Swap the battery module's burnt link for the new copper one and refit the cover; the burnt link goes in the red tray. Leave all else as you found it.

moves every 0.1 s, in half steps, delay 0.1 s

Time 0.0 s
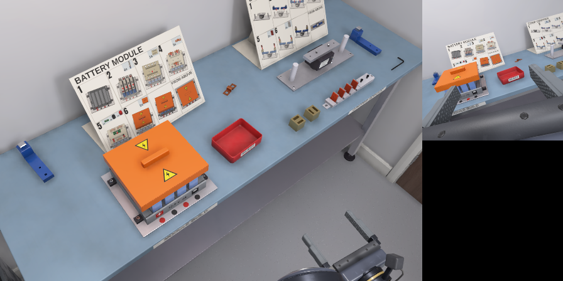C553 R571696340454507588588495547110e538633280

hold
B501496500
B502487500
B505475500
B507463500
B509452500
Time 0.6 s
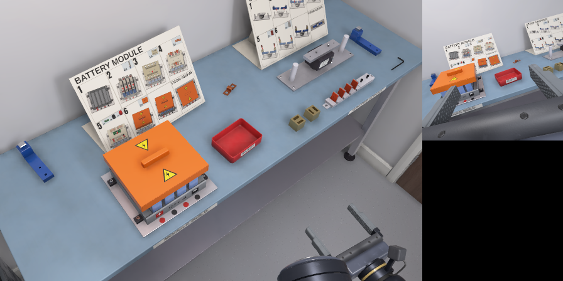C553 R574696346454507588588495547110e541633284

B511445500
B512440500
B512439500
R500500500 B512439500
B512442500
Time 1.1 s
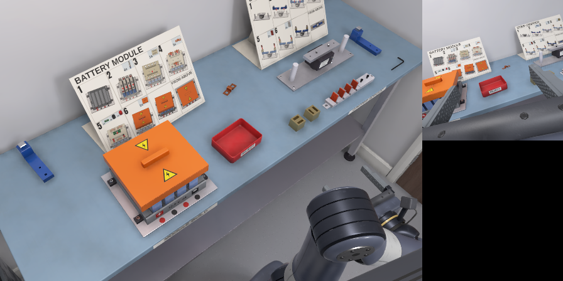C553 R590696374454507588588495547110e555633311

B510447501
B508455501
B507465500
B505477500
B502490500
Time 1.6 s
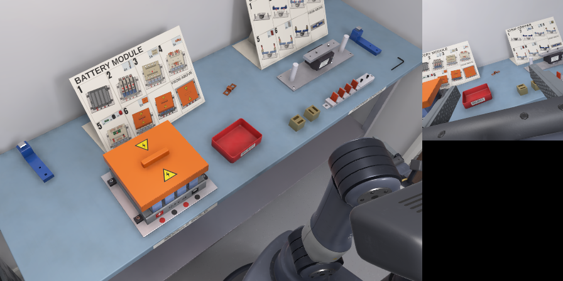C553 R602696397453507588588495547110e568633335

hold
hold
hold
hold
R487502502497496499500
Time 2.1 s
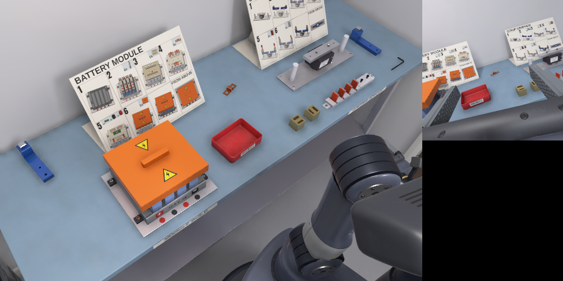C553 R602696397453507588588495547110e570633337

R471504504496492500500
R448508504493486499500
R428512505488480499500
R415516505485472497500
R407516502485468497500
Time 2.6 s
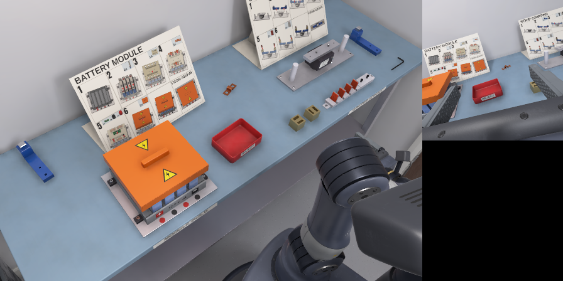C553 R589698398443514581582498558110e564633335

R409516502486468498500
R412516500486466498500
R417516500486466498500
R415514501487466500500
R411514501487466500500
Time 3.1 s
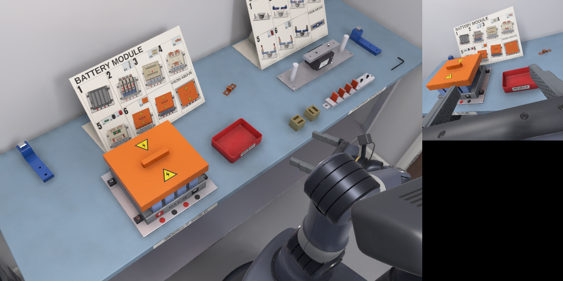C553 R565702398422524557560506580110e558635328

R407514502486468498500
R403516502485472497500
R399516504485476497500
R393516505487482496500
R394516507488488495500
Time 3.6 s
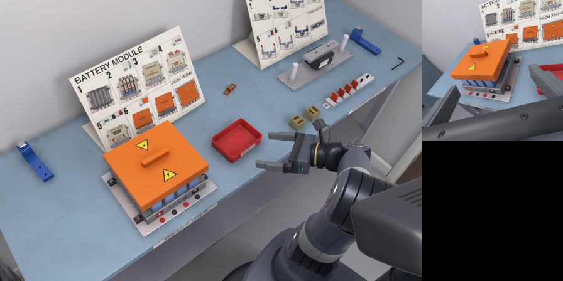C553 R539707398410533530537517591110e565635321

R395516506490496494500
R401516508492502493500
R407514507495508494500
R412514509494514492500
R421514509495518491500
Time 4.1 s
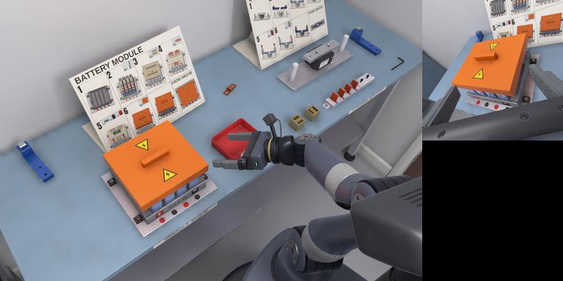C553 R512711400413541527538521590110e576635319

R428514508499518489500
R431512506501518488500
R430512509502520486500
R429514509502522486500
R427514510502522486500
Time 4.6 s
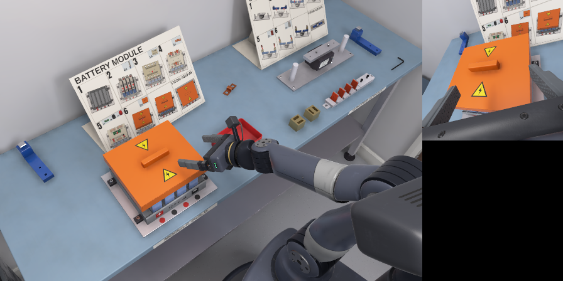C553 R493715402424550541555516582110e582634327

R422514510503524485500
R422512510506526486500
R429512507507526487500
R441510503506522490500
R458506501505516493500
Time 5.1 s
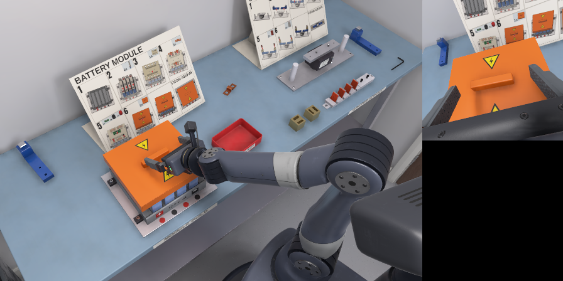C553 R474719404443557559574504567110e569633340

R475504499504510495500
hold
R498500501500502500500
hold
hold
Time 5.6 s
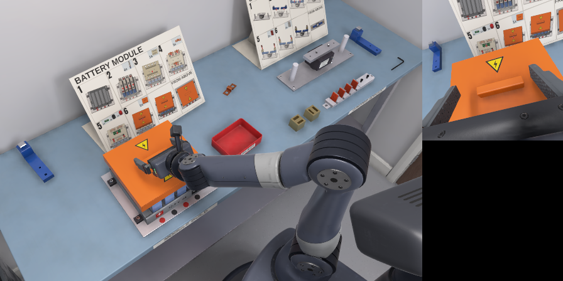C553 R469720404449557565579500562110e560634343

hold
hold
R503498501
hold
R503498501
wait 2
R500504504
R498512510
R496520513
R497526515
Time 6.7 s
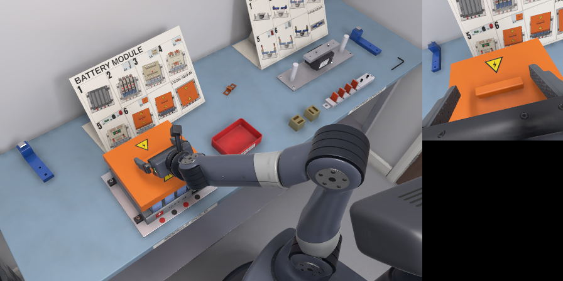C553 R469721405449557564578500562110e559634343

R497530515
R499532512500502500500
R500530504
R500522500500500500500
R502514499
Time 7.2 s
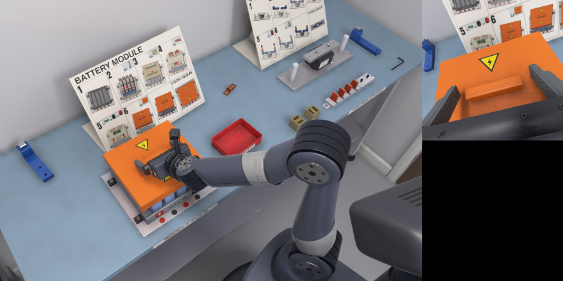C553 R468729408449557565579500561110e552636347

R503508501
R503504501
hold
hold
R500500500500500500460
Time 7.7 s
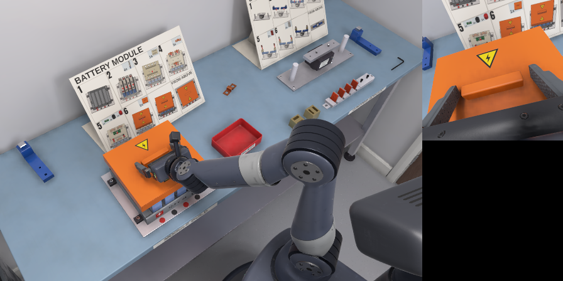C553 R468731408449557565579500562110e551636347

hold
hold
hold
hold
hold
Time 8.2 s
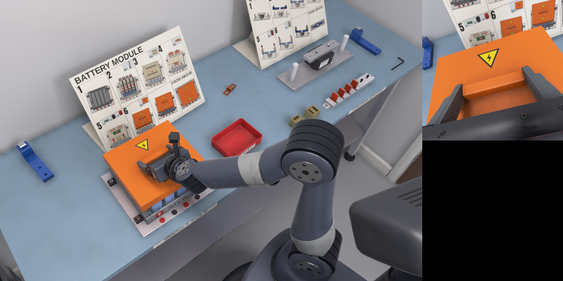C553 R467731408449557565579500562090e550636347

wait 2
R505492502
R505484502
R504468503
R503460501
R498454496
R486452489500498500500
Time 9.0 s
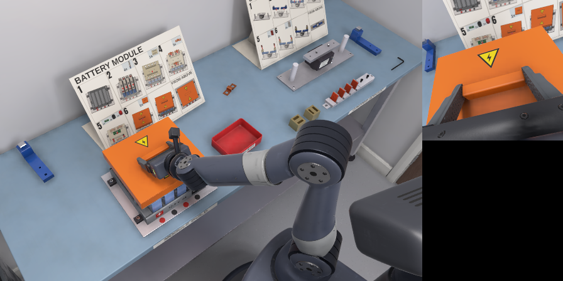C553 R468726408449557565579500562090e554635346

R468462476498496501500
R452474464497494499500
R433488449497494499500
R419496438496496500500
R413500434
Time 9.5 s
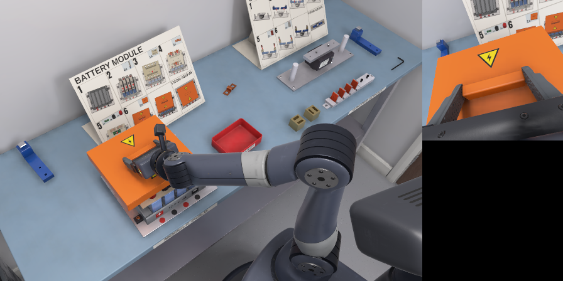C553 R457718400448559562577500564090e554635344

R415500435
R415500434502498504500
R417500434503500505500
R418504436503500505500
R422512439503500505500
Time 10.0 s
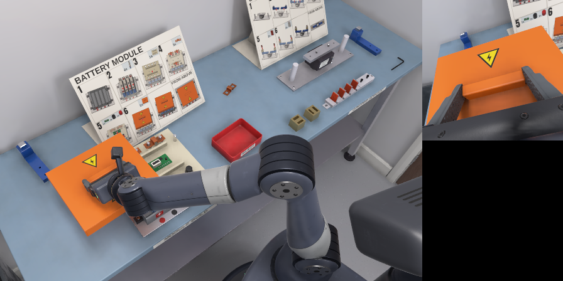C553 R433719382447558562577501564090e536641340

R430530446502502504500
R440550452501502502500
R451572462502504499500
R461586468501504497500
R469586473
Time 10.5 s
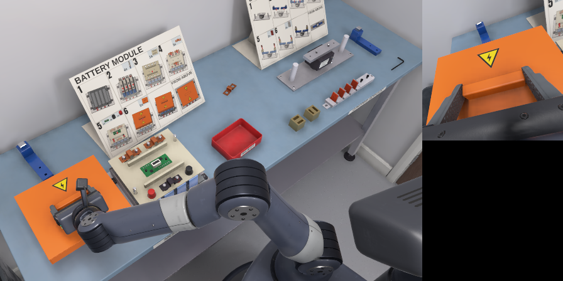C553 R415730368448556564578501562090e517652335

R475582477500500500500
R483570484500500500500
R490558489
R497538495
R501526497
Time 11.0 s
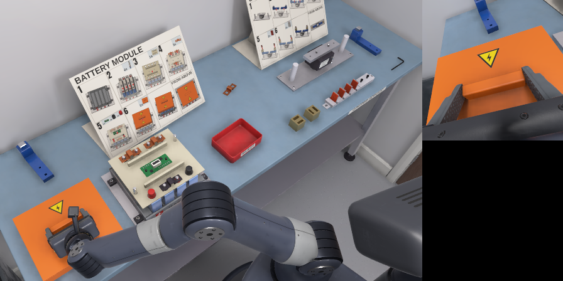C553 R408751363449557565579500561090e504665331

R502518499
R502510499
hold
R504504500
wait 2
R503498501500500500500
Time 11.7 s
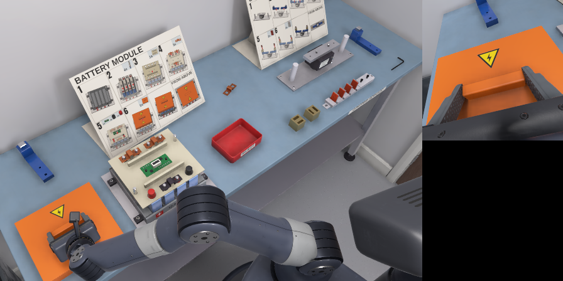C553 R408755362449556565579500561090e502668331

hold
hold
hold
R503498501500500500520
hold
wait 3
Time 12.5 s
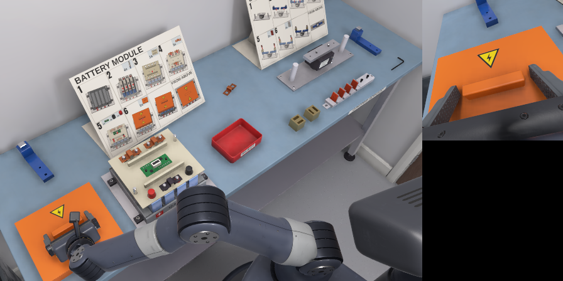C553 R408755363449556565579500561110e502668331

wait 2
R503492501
R503482501
R505466502
R515452503499500498460
R530442507498502496460
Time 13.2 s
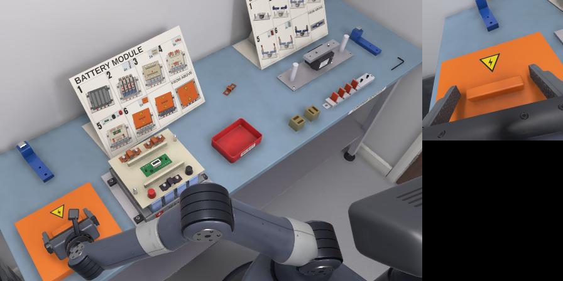C553 R408750363449556565579500562110e504666331

R548440511498502496460
R568442515499502498460
R584444520499502498460
R591446521499502498460
R594452522500500500461
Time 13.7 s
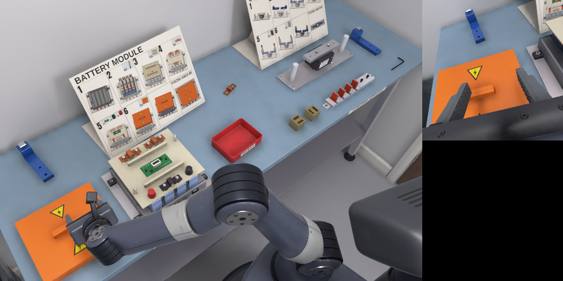C553 R425735366452558565580498560069e518651333

R597460523
R599470523498500501500
R602482524497498499500
R605490525
R605494525
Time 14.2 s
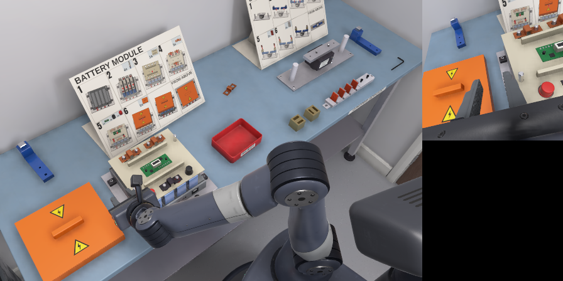C553 R452727372450559564579499562034e542638337

R605494525497500499500
R605496525
R601496523500500500500
R590498519
R573498516501502502500
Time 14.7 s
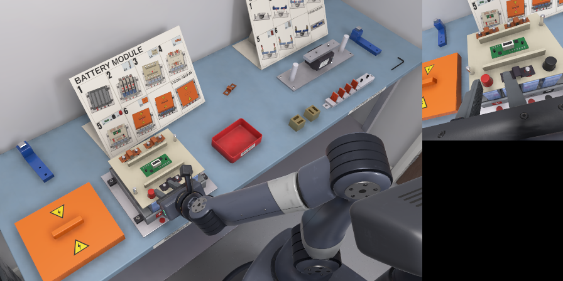C553 R479726379450559563578500562034e567633338

R551498512
R529500508
R513500504
R504500503
hold
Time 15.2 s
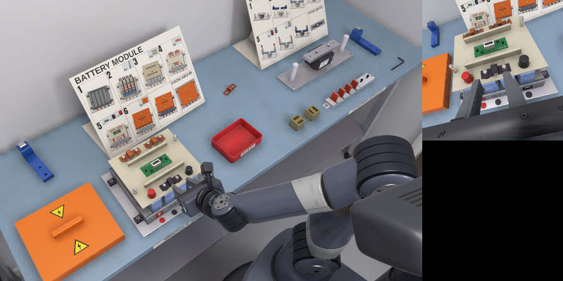C553 R489726381450559563579500562034e579633337

hold
hold
R498504505500500500494
R494508510
R488516517
R485524523
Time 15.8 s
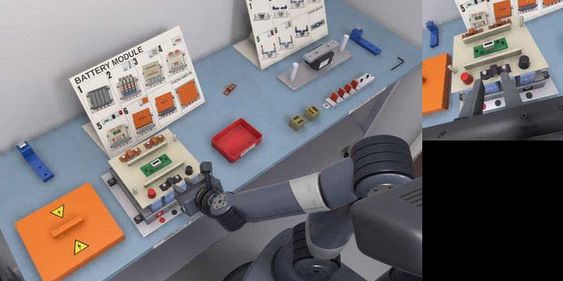C553 R488727382450559564579500562028e577633337

R483530529
R481532530
R482530527
R486524521
R490518516
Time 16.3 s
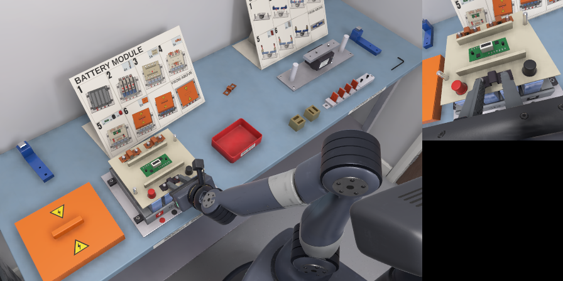C553 R483734389450559563579500562028e563633340

R493514513
R496510509
R496506506
hold
hold
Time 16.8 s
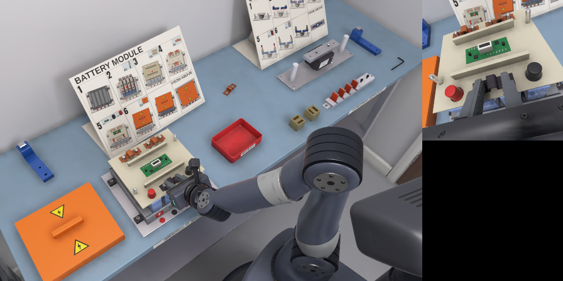C553 R481738391450559564579500562028e557634342

R499504503500500500472
hold
hold
hold
hold
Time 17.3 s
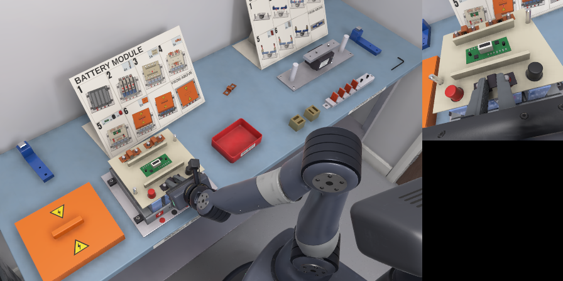C553 R481738391450558564579500562015e557634342

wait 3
R500496504
R500488504
R502474504
R503462505
R512460514501500497500
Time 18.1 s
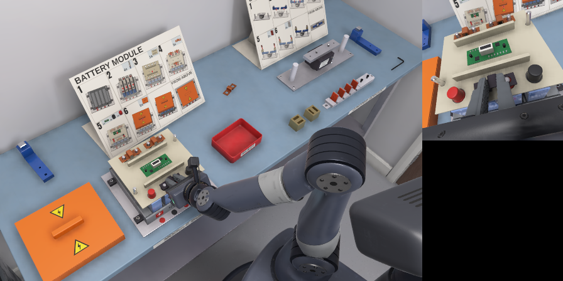C553 R481736391450559563579500562015e560634341

R523464527498502496500
R538474544497502495500
R552486559496502493500
R563494571496502493500
R567498578497502495500
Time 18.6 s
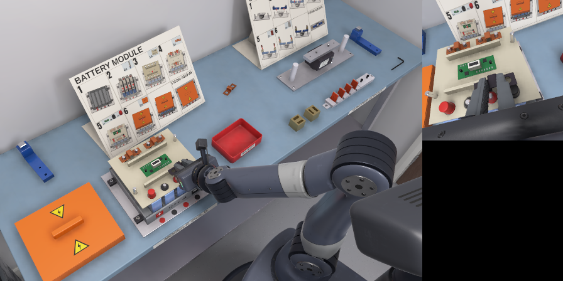C553 R488728400453562563579498561015e571633339

R569506582
R569512582499498498500
R569522577499496498500
R567530574499496498500
R565536575500496500500
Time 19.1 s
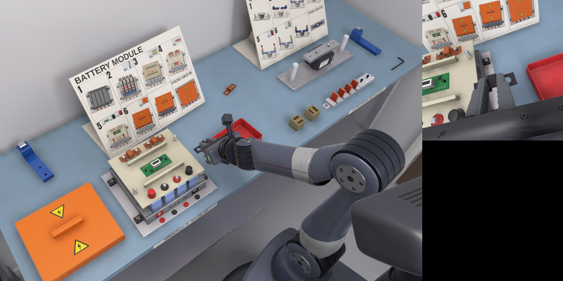C553 R506731421454565560578498562015e571633340

R565538575501496502500
R566540576503494505500
R564540573504494507500
R558534565505496506500
R550528555507498505500
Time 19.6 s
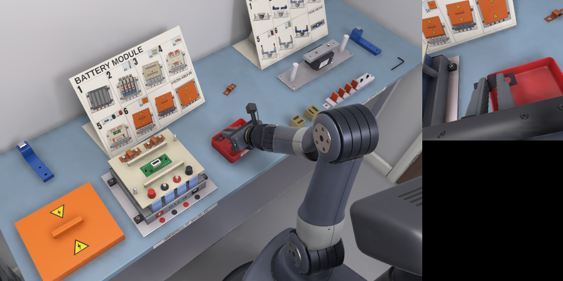C553 R523742441448563558575500567015e567636361

R536520540507500505500
R523512524
R512504510503500501500
R504500503
hold
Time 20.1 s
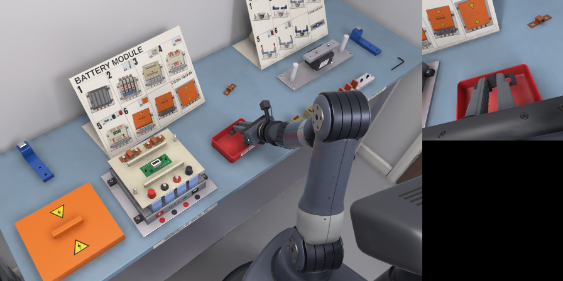C553 R532747451445559560574500567015e569640373

hold
hold
hold
R496500497
hold
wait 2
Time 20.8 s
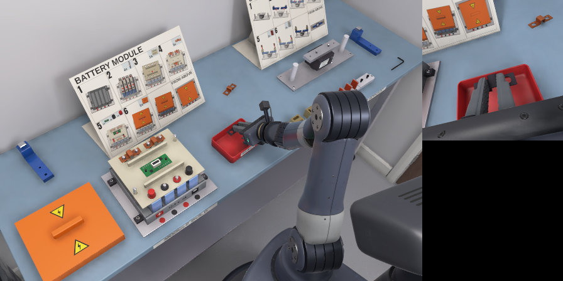C553 R531747450445559560574500567015e569640373

R500506500
R499514498
R498528496
R495538496
R495544496
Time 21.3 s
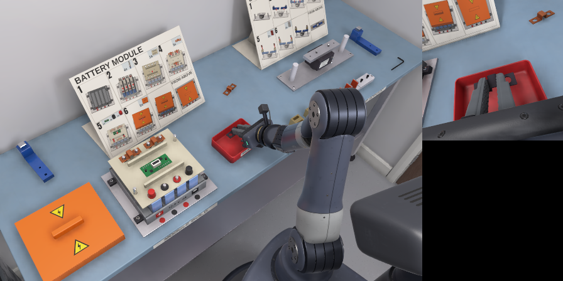C553 R531751450445559560574500567015e568642376

R498542496
R501536497
R501528497
R502518499
R500510500500500500519
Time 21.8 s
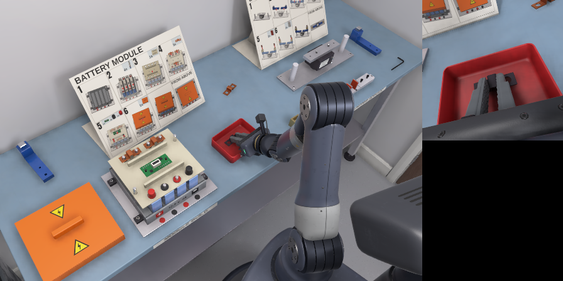C553 R530761449445559560574500568015e566647386

hold
hold
hold
hold
hold
R500490500
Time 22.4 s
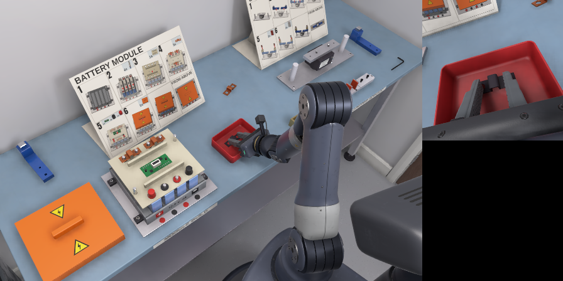C553 R530762449445559560574500568034e566648387

R501480502
R501466511
R504456525501498502500
R507452548504496503500
R511458571506494504500
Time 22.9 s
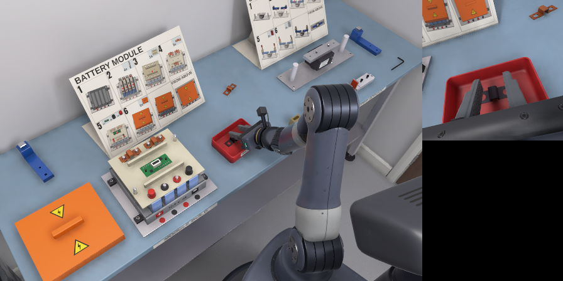C553 R530754453444558560573500568034e568645382

R517472590505492502500
R520486602504490503500
R520498606502488504500
R520502605501486502500
R520504605500484500500
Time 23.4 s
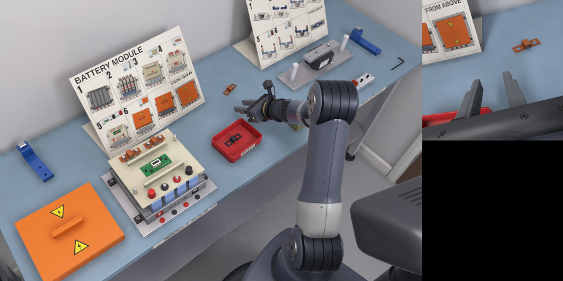C553 R535750480437554556566500575034e572651392

R521504604498484501500
R520506593497488499500
R518504576499492498500
R513502552501494497500
R509500531
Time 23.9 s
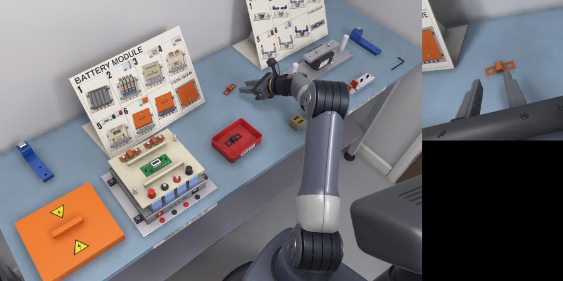C553 R540751505432556547557501582034e577667408

R505498513
R502498504500500500500
hold
hold
hold
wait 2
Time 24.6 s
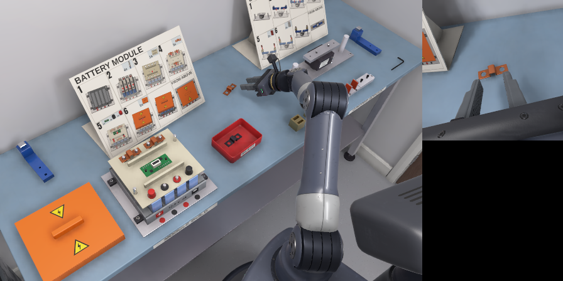C553 R540751508432556547556500583034e577670411

R499496498
hold
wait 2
R496502500500500500494
R490508503
R479516508
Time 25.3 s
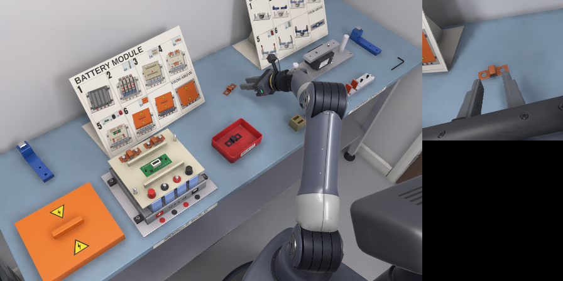C553 R540752508432556546556500583028e577670411

R473522514
R470526515500502500500
R469528514
R471526515
R475522513
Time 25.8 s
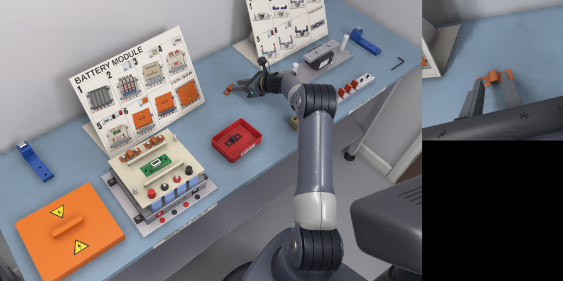C553 R532759512432556547557501582028e573676415

R482516509
R488512506
R491508505
R495504503
R498500501
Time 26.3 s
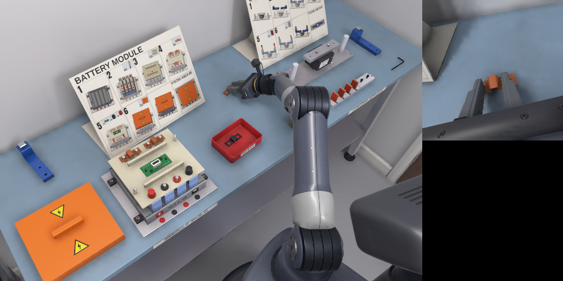C553 R528763514432556547557500582028e571681418

hold
R499498498500500500472
hold
hold
hold
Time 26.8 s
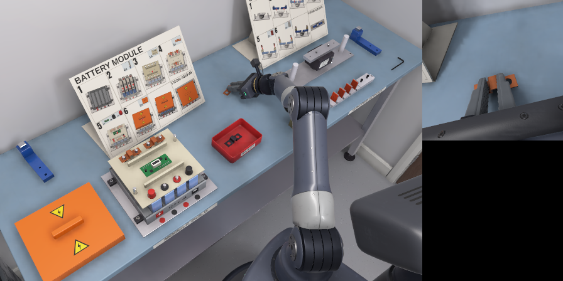C553 R528763515432556547557500582015e571681418

hold
hold
hold
R501498497
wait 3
R501490497
R502482495
R495470482
R489464465497500499500
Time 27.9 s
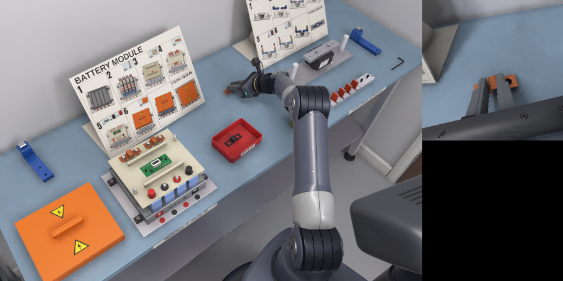C553 R528761514432556547557501582015e571680417

R480458443495500498500
R475460425493500499500
R473464411494502496500
R471468403494504496500
R470468396495506496500
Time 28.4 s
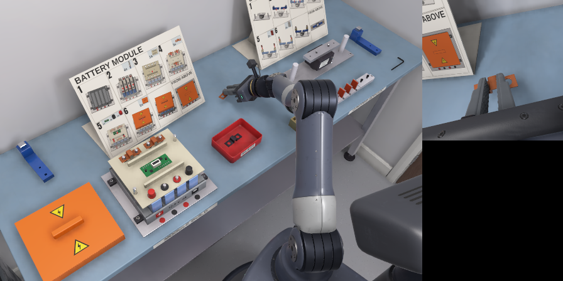C553 R522751495434560545558503581015e568664406

R471470398495508494500
R472470400496510493500
R469470399497510495500
R469470399499510494500
R470470401499510494500
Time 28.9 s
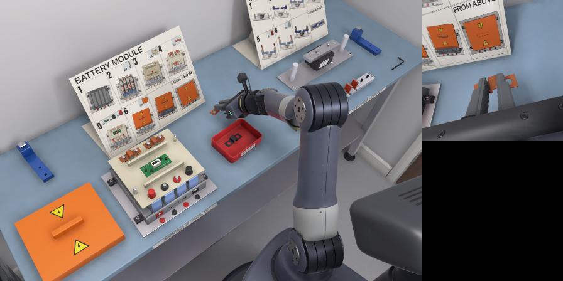C553 R514743468441564549566502575015e563646384

R472468400500510496500
R472470400501508497500
R470470401501508497500
R470470401504510498500
R470468401504510500500
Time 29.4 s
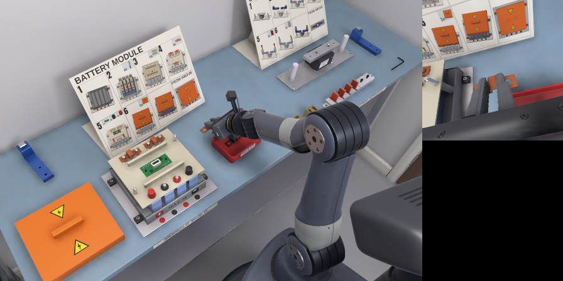C553 R507735441449566555572498569015e563636359

R469470399505508502500
R467478400504506503500
R468484397505506504500
R469490399503504505500
R467496400503502505500
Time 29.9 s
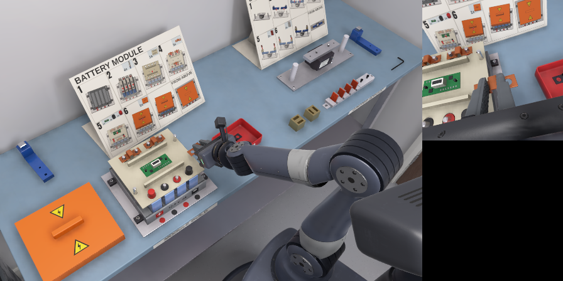C553 R498728414452562562577496563015e571633340

R466500398503502505500
R467502396501502506500
R472500404501500506500
R476500422501498506500
R484502446
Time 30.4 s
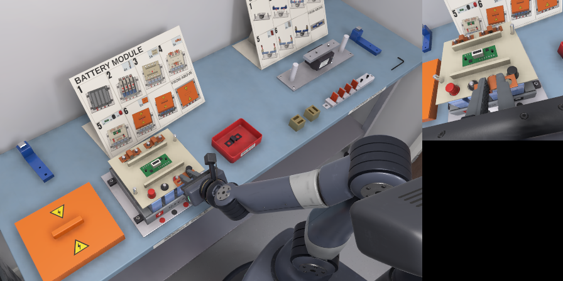C553 R491728388450557565579499562015e576633337

R489502465
R495500485
R498500496501500502500
hold
R501500502500500500500
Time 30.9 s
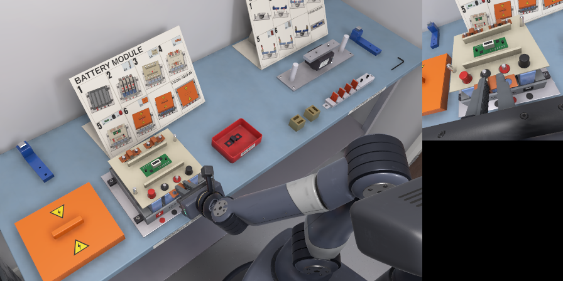C553 R489728381449556565578500562015e575633337

hold
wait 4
R502500504
hold
R501500502
hold
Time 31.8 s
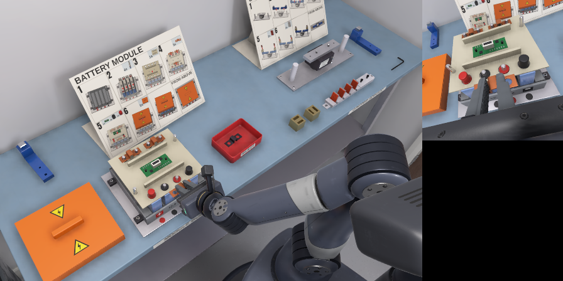C553 R489728382449556565578500562015e575633337

hold
R495502507
R489504514
R481508525
R476512532
R473516536
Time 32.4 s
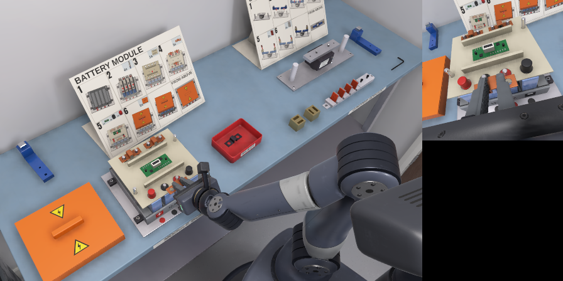C553 R485730385449556565578500562015e571633338

R474516533
R481518525
R492522515
R496520506
R501520502
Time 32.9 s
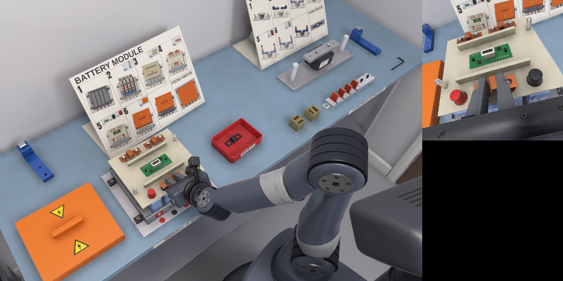C553 R480735392449556565578500562015e560634341

R501516502
R501512502
hold
hold
hold
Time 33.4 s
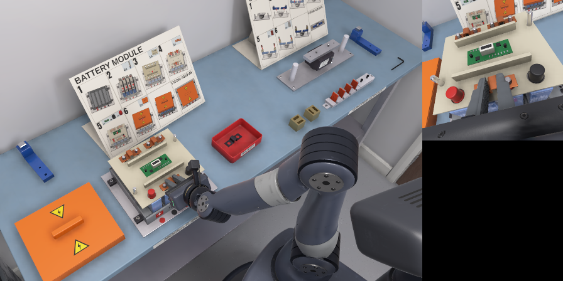C553 R480738391448556565578500562015e556635342

hold
R501500502500500500500
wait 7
R501500502500500500510
R501500502500500500503
R504502503
hold
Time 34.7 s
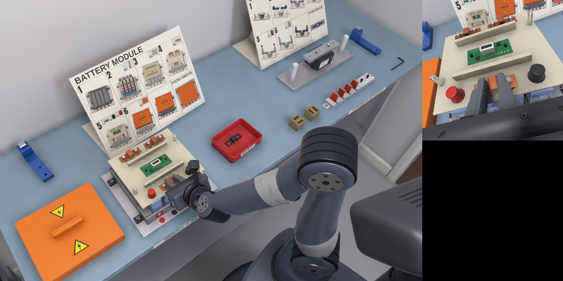C553 R480738391448556565578500562016e556635342

R506502499
R510498493
R515492486
R517480480
R507470483500500500540
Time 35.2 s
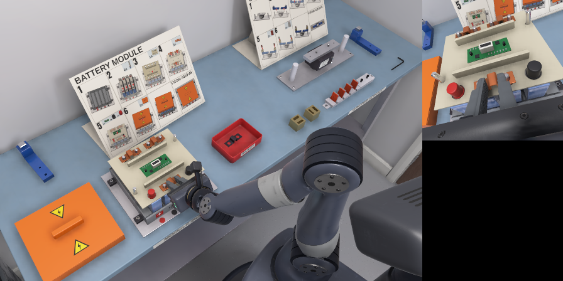C553 R482737389448556565578500563018e558634341

R488466481497498499540
R466466477497498499540
R441476472498496501540
R421486468498494501540
R409492466498496501540
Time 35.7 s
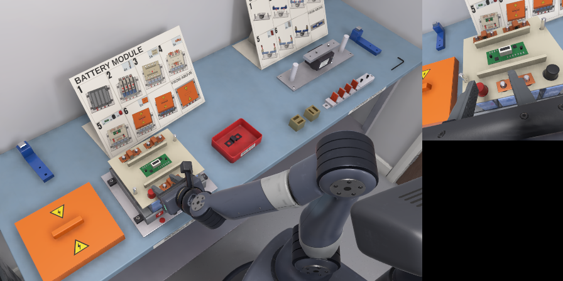C553 R473729383447557563577501564054e562634339

R407494467498498501540
R406494465499500503540
R408496464501502502534
R408500464501502502500
R408506464501502502500
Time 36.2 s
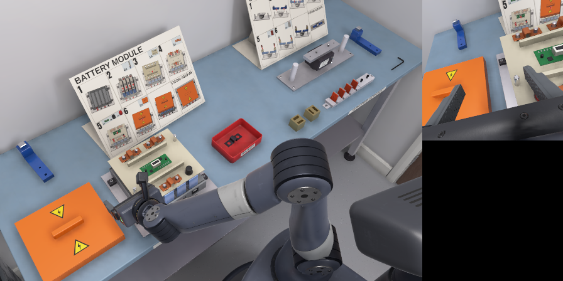C553 R448728373447557563577501564099e544638338

R411516467501502502500
R413528466500502500500
R417538468
R421542468502502499500
R429540471
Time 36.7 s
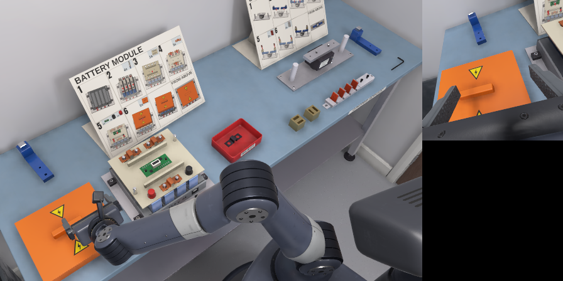C553 R423735364449557564578501562110e522649333

R440534474500500500500
R461524484
R478512491
R491504496
hold
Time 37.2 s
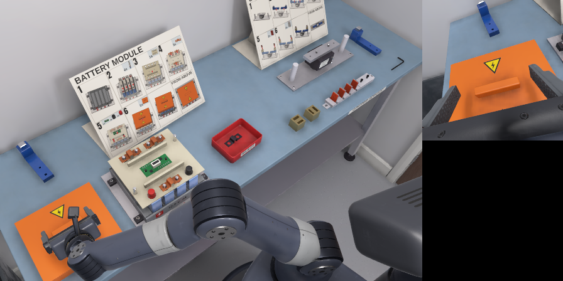C553 R411742359449557565579500561110e509660330

hold
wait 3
R503496501
hold
hold
hold
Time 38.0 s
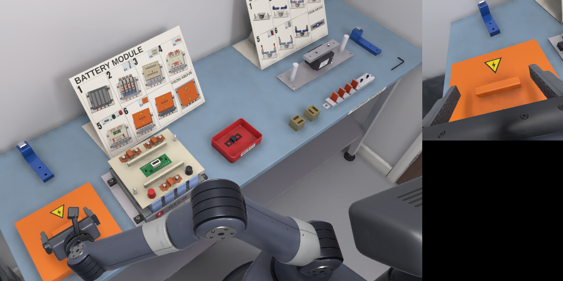C553 R411742359449557565579500562110e509660330

R500504504
R497510508
R493520513
R490528516
R492534515
R495534512
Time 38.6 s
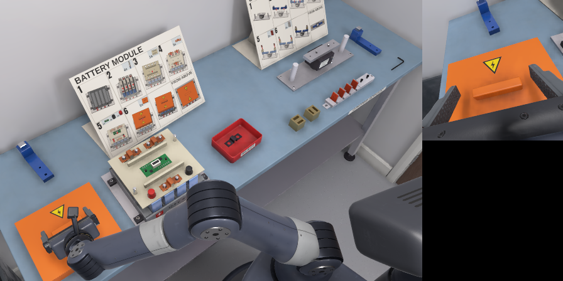C553 R409747361449557565579500562110e506663331

R498530505
R501522502
R503514501
R503508501
R503504501
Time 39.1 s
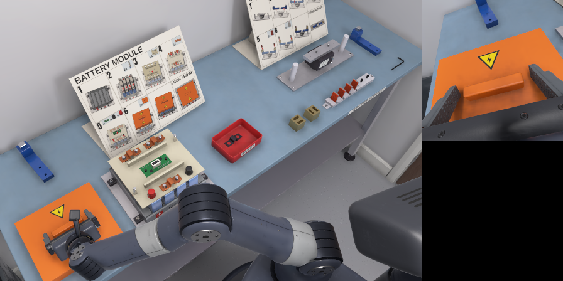C553 R408754363449557565579500562110e503667331

hold
hold
R503496501499500498460
hold
hold
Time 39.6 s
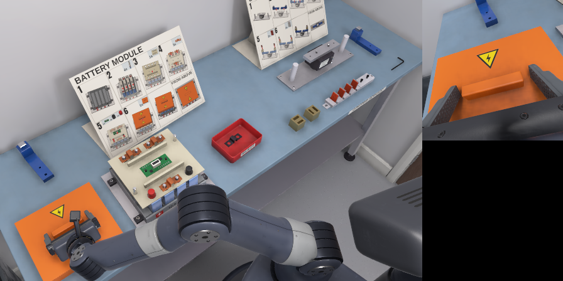C553 R408755363449557565579500562105e502667331

hold
hold
hold
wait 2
R502492499
R503480501
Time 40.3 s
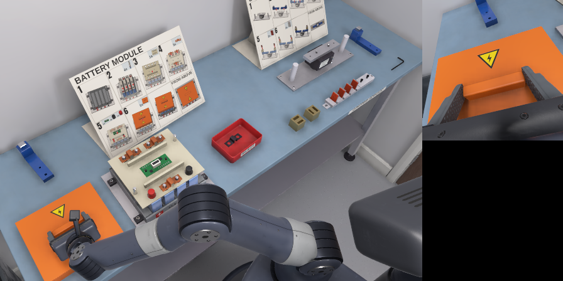C553 R408754363450557565579500562090e502667331

R505460504501502502500
R511444508
R518428513501500502500
R525414519
R532406524500498504500
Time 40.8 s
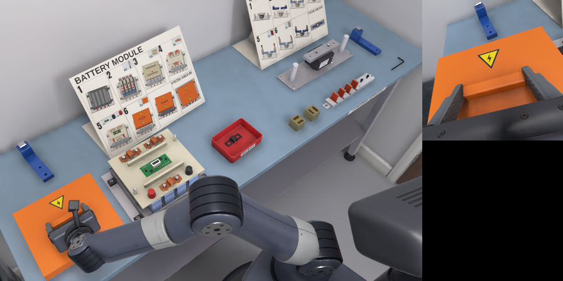C553 R411741365450557565579500561090e508661332

R537410528501496506500
R544416534500496504500
R551428539499496503500
R559450546
R569470552499500498500
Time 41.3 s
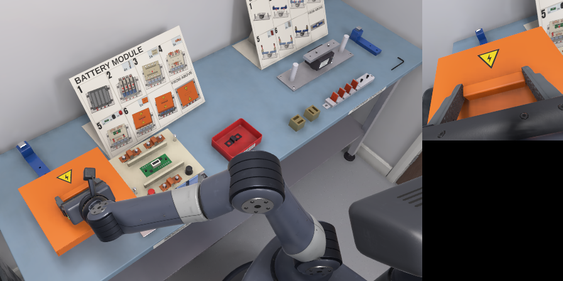C553 R422720374445555563577503564090e525647337

R577486559498500496500
R584494563498500496500
R585498565498500496500
R584498563
R584496563
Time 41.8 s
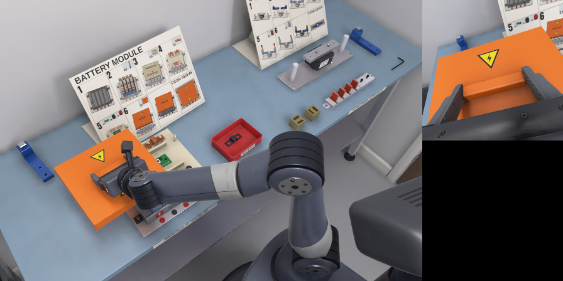C553 R443718390446558561576502565090e542638342

R584496563502502499500
R579500558504504498500
R572504553504506498500
R557512541502506499500
R541522528
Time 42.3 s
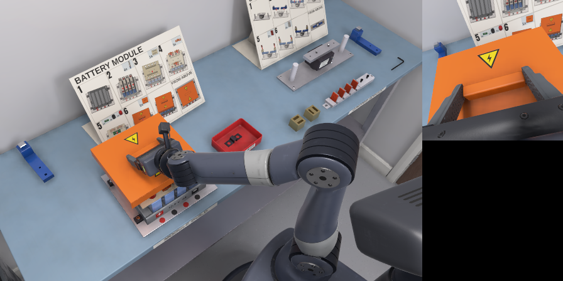C553 R463719405448557564578500563090e556635344

R523528515
R510528506500502500500
R503522501
R502514499
hold
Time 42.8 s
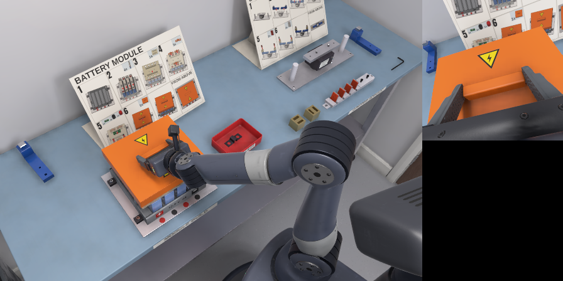C553 R467725408450557565579500562090e555635346

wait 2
R500500500
R500504500
R500508500
R502510499
R502510499
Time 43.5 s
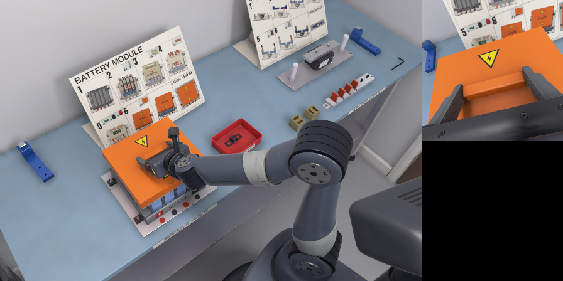C553 R467727408449557565579500562090e553636346

R503510501
R503510501
R501510502502500499500
R501510502
R503510501
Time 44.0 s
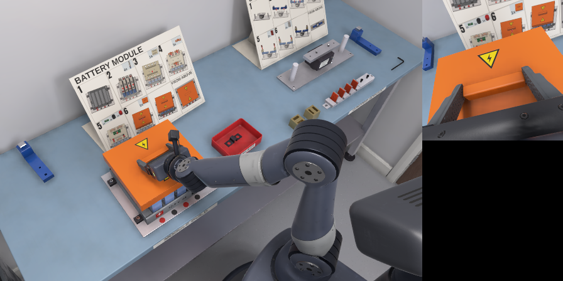C553 R467730408449557565579500562090e551636347

R503512501
R503518501
R503522501
R501526502
R501500502500500500500
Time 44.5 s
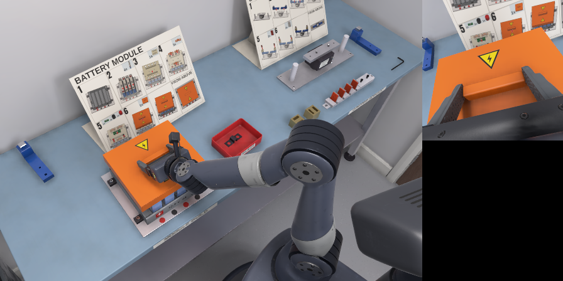C553 R467730408449556565579500562090e550636347

R501500502496500497500
hold
hold
hold
hold
R501498502497500499500
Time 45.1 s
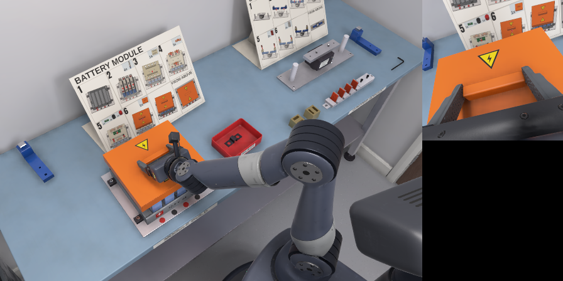C553 R467731408449556565579500562090e550636347

hold
R501498502499500498500
hold
hold
R502498499500500500500
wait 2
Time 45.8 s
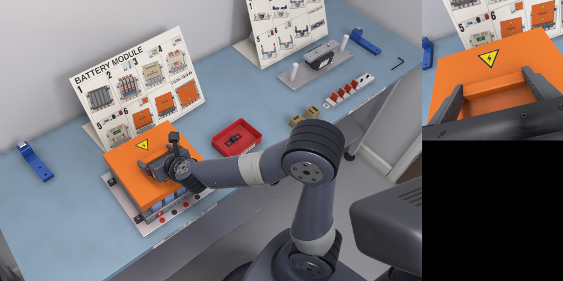C553 R467731408449557565579500562090e550636347

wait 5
R502498499500500500520
hold
hold
hold
hold
R501496502
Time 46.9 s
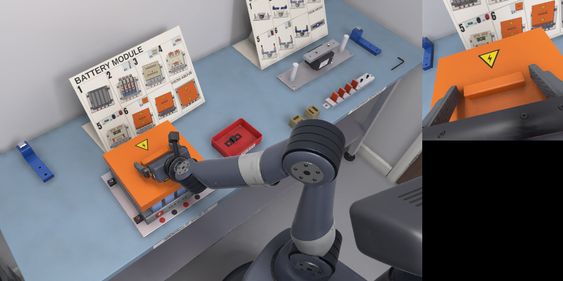C553 R467730408449557565579500562110e551636347

R502488504
R503472501
R506454495
R514436484503500501500
R523424470504500503500
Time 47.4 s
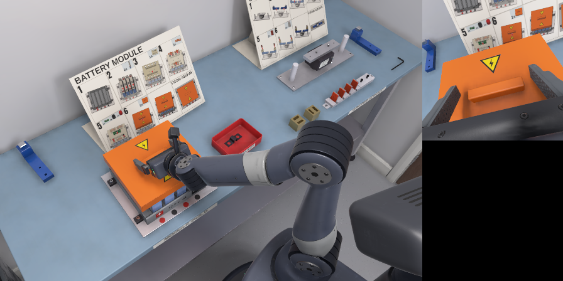C553 R467725407450557565579500562110e555635345

R530424462505500504500
R535432458505500504500
R529452465
R520468477501500502500
R510484488
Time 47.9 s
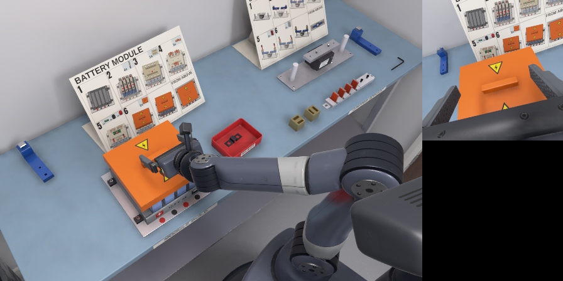C553 R475707398448553567579500562110e574633337

R505494497
hold
hold
hold
hold
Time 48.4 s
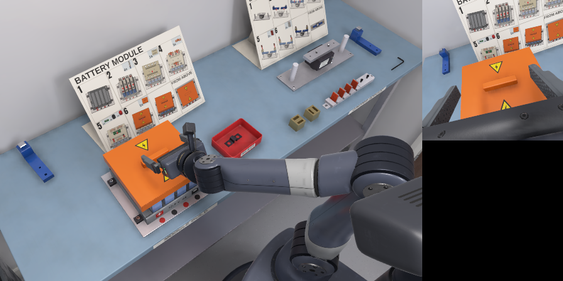C553 R476705396448553567579500562110e577633336

hold
R500500500
hold
hold
hold
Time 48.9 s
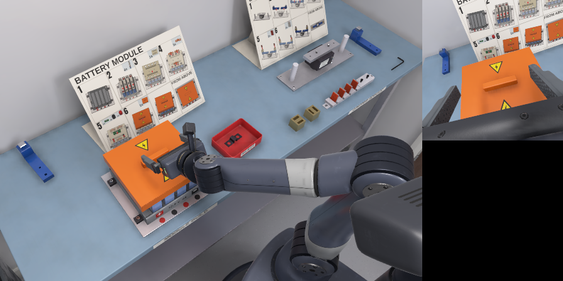C553 R476705396448553567579500562110e577633336

done
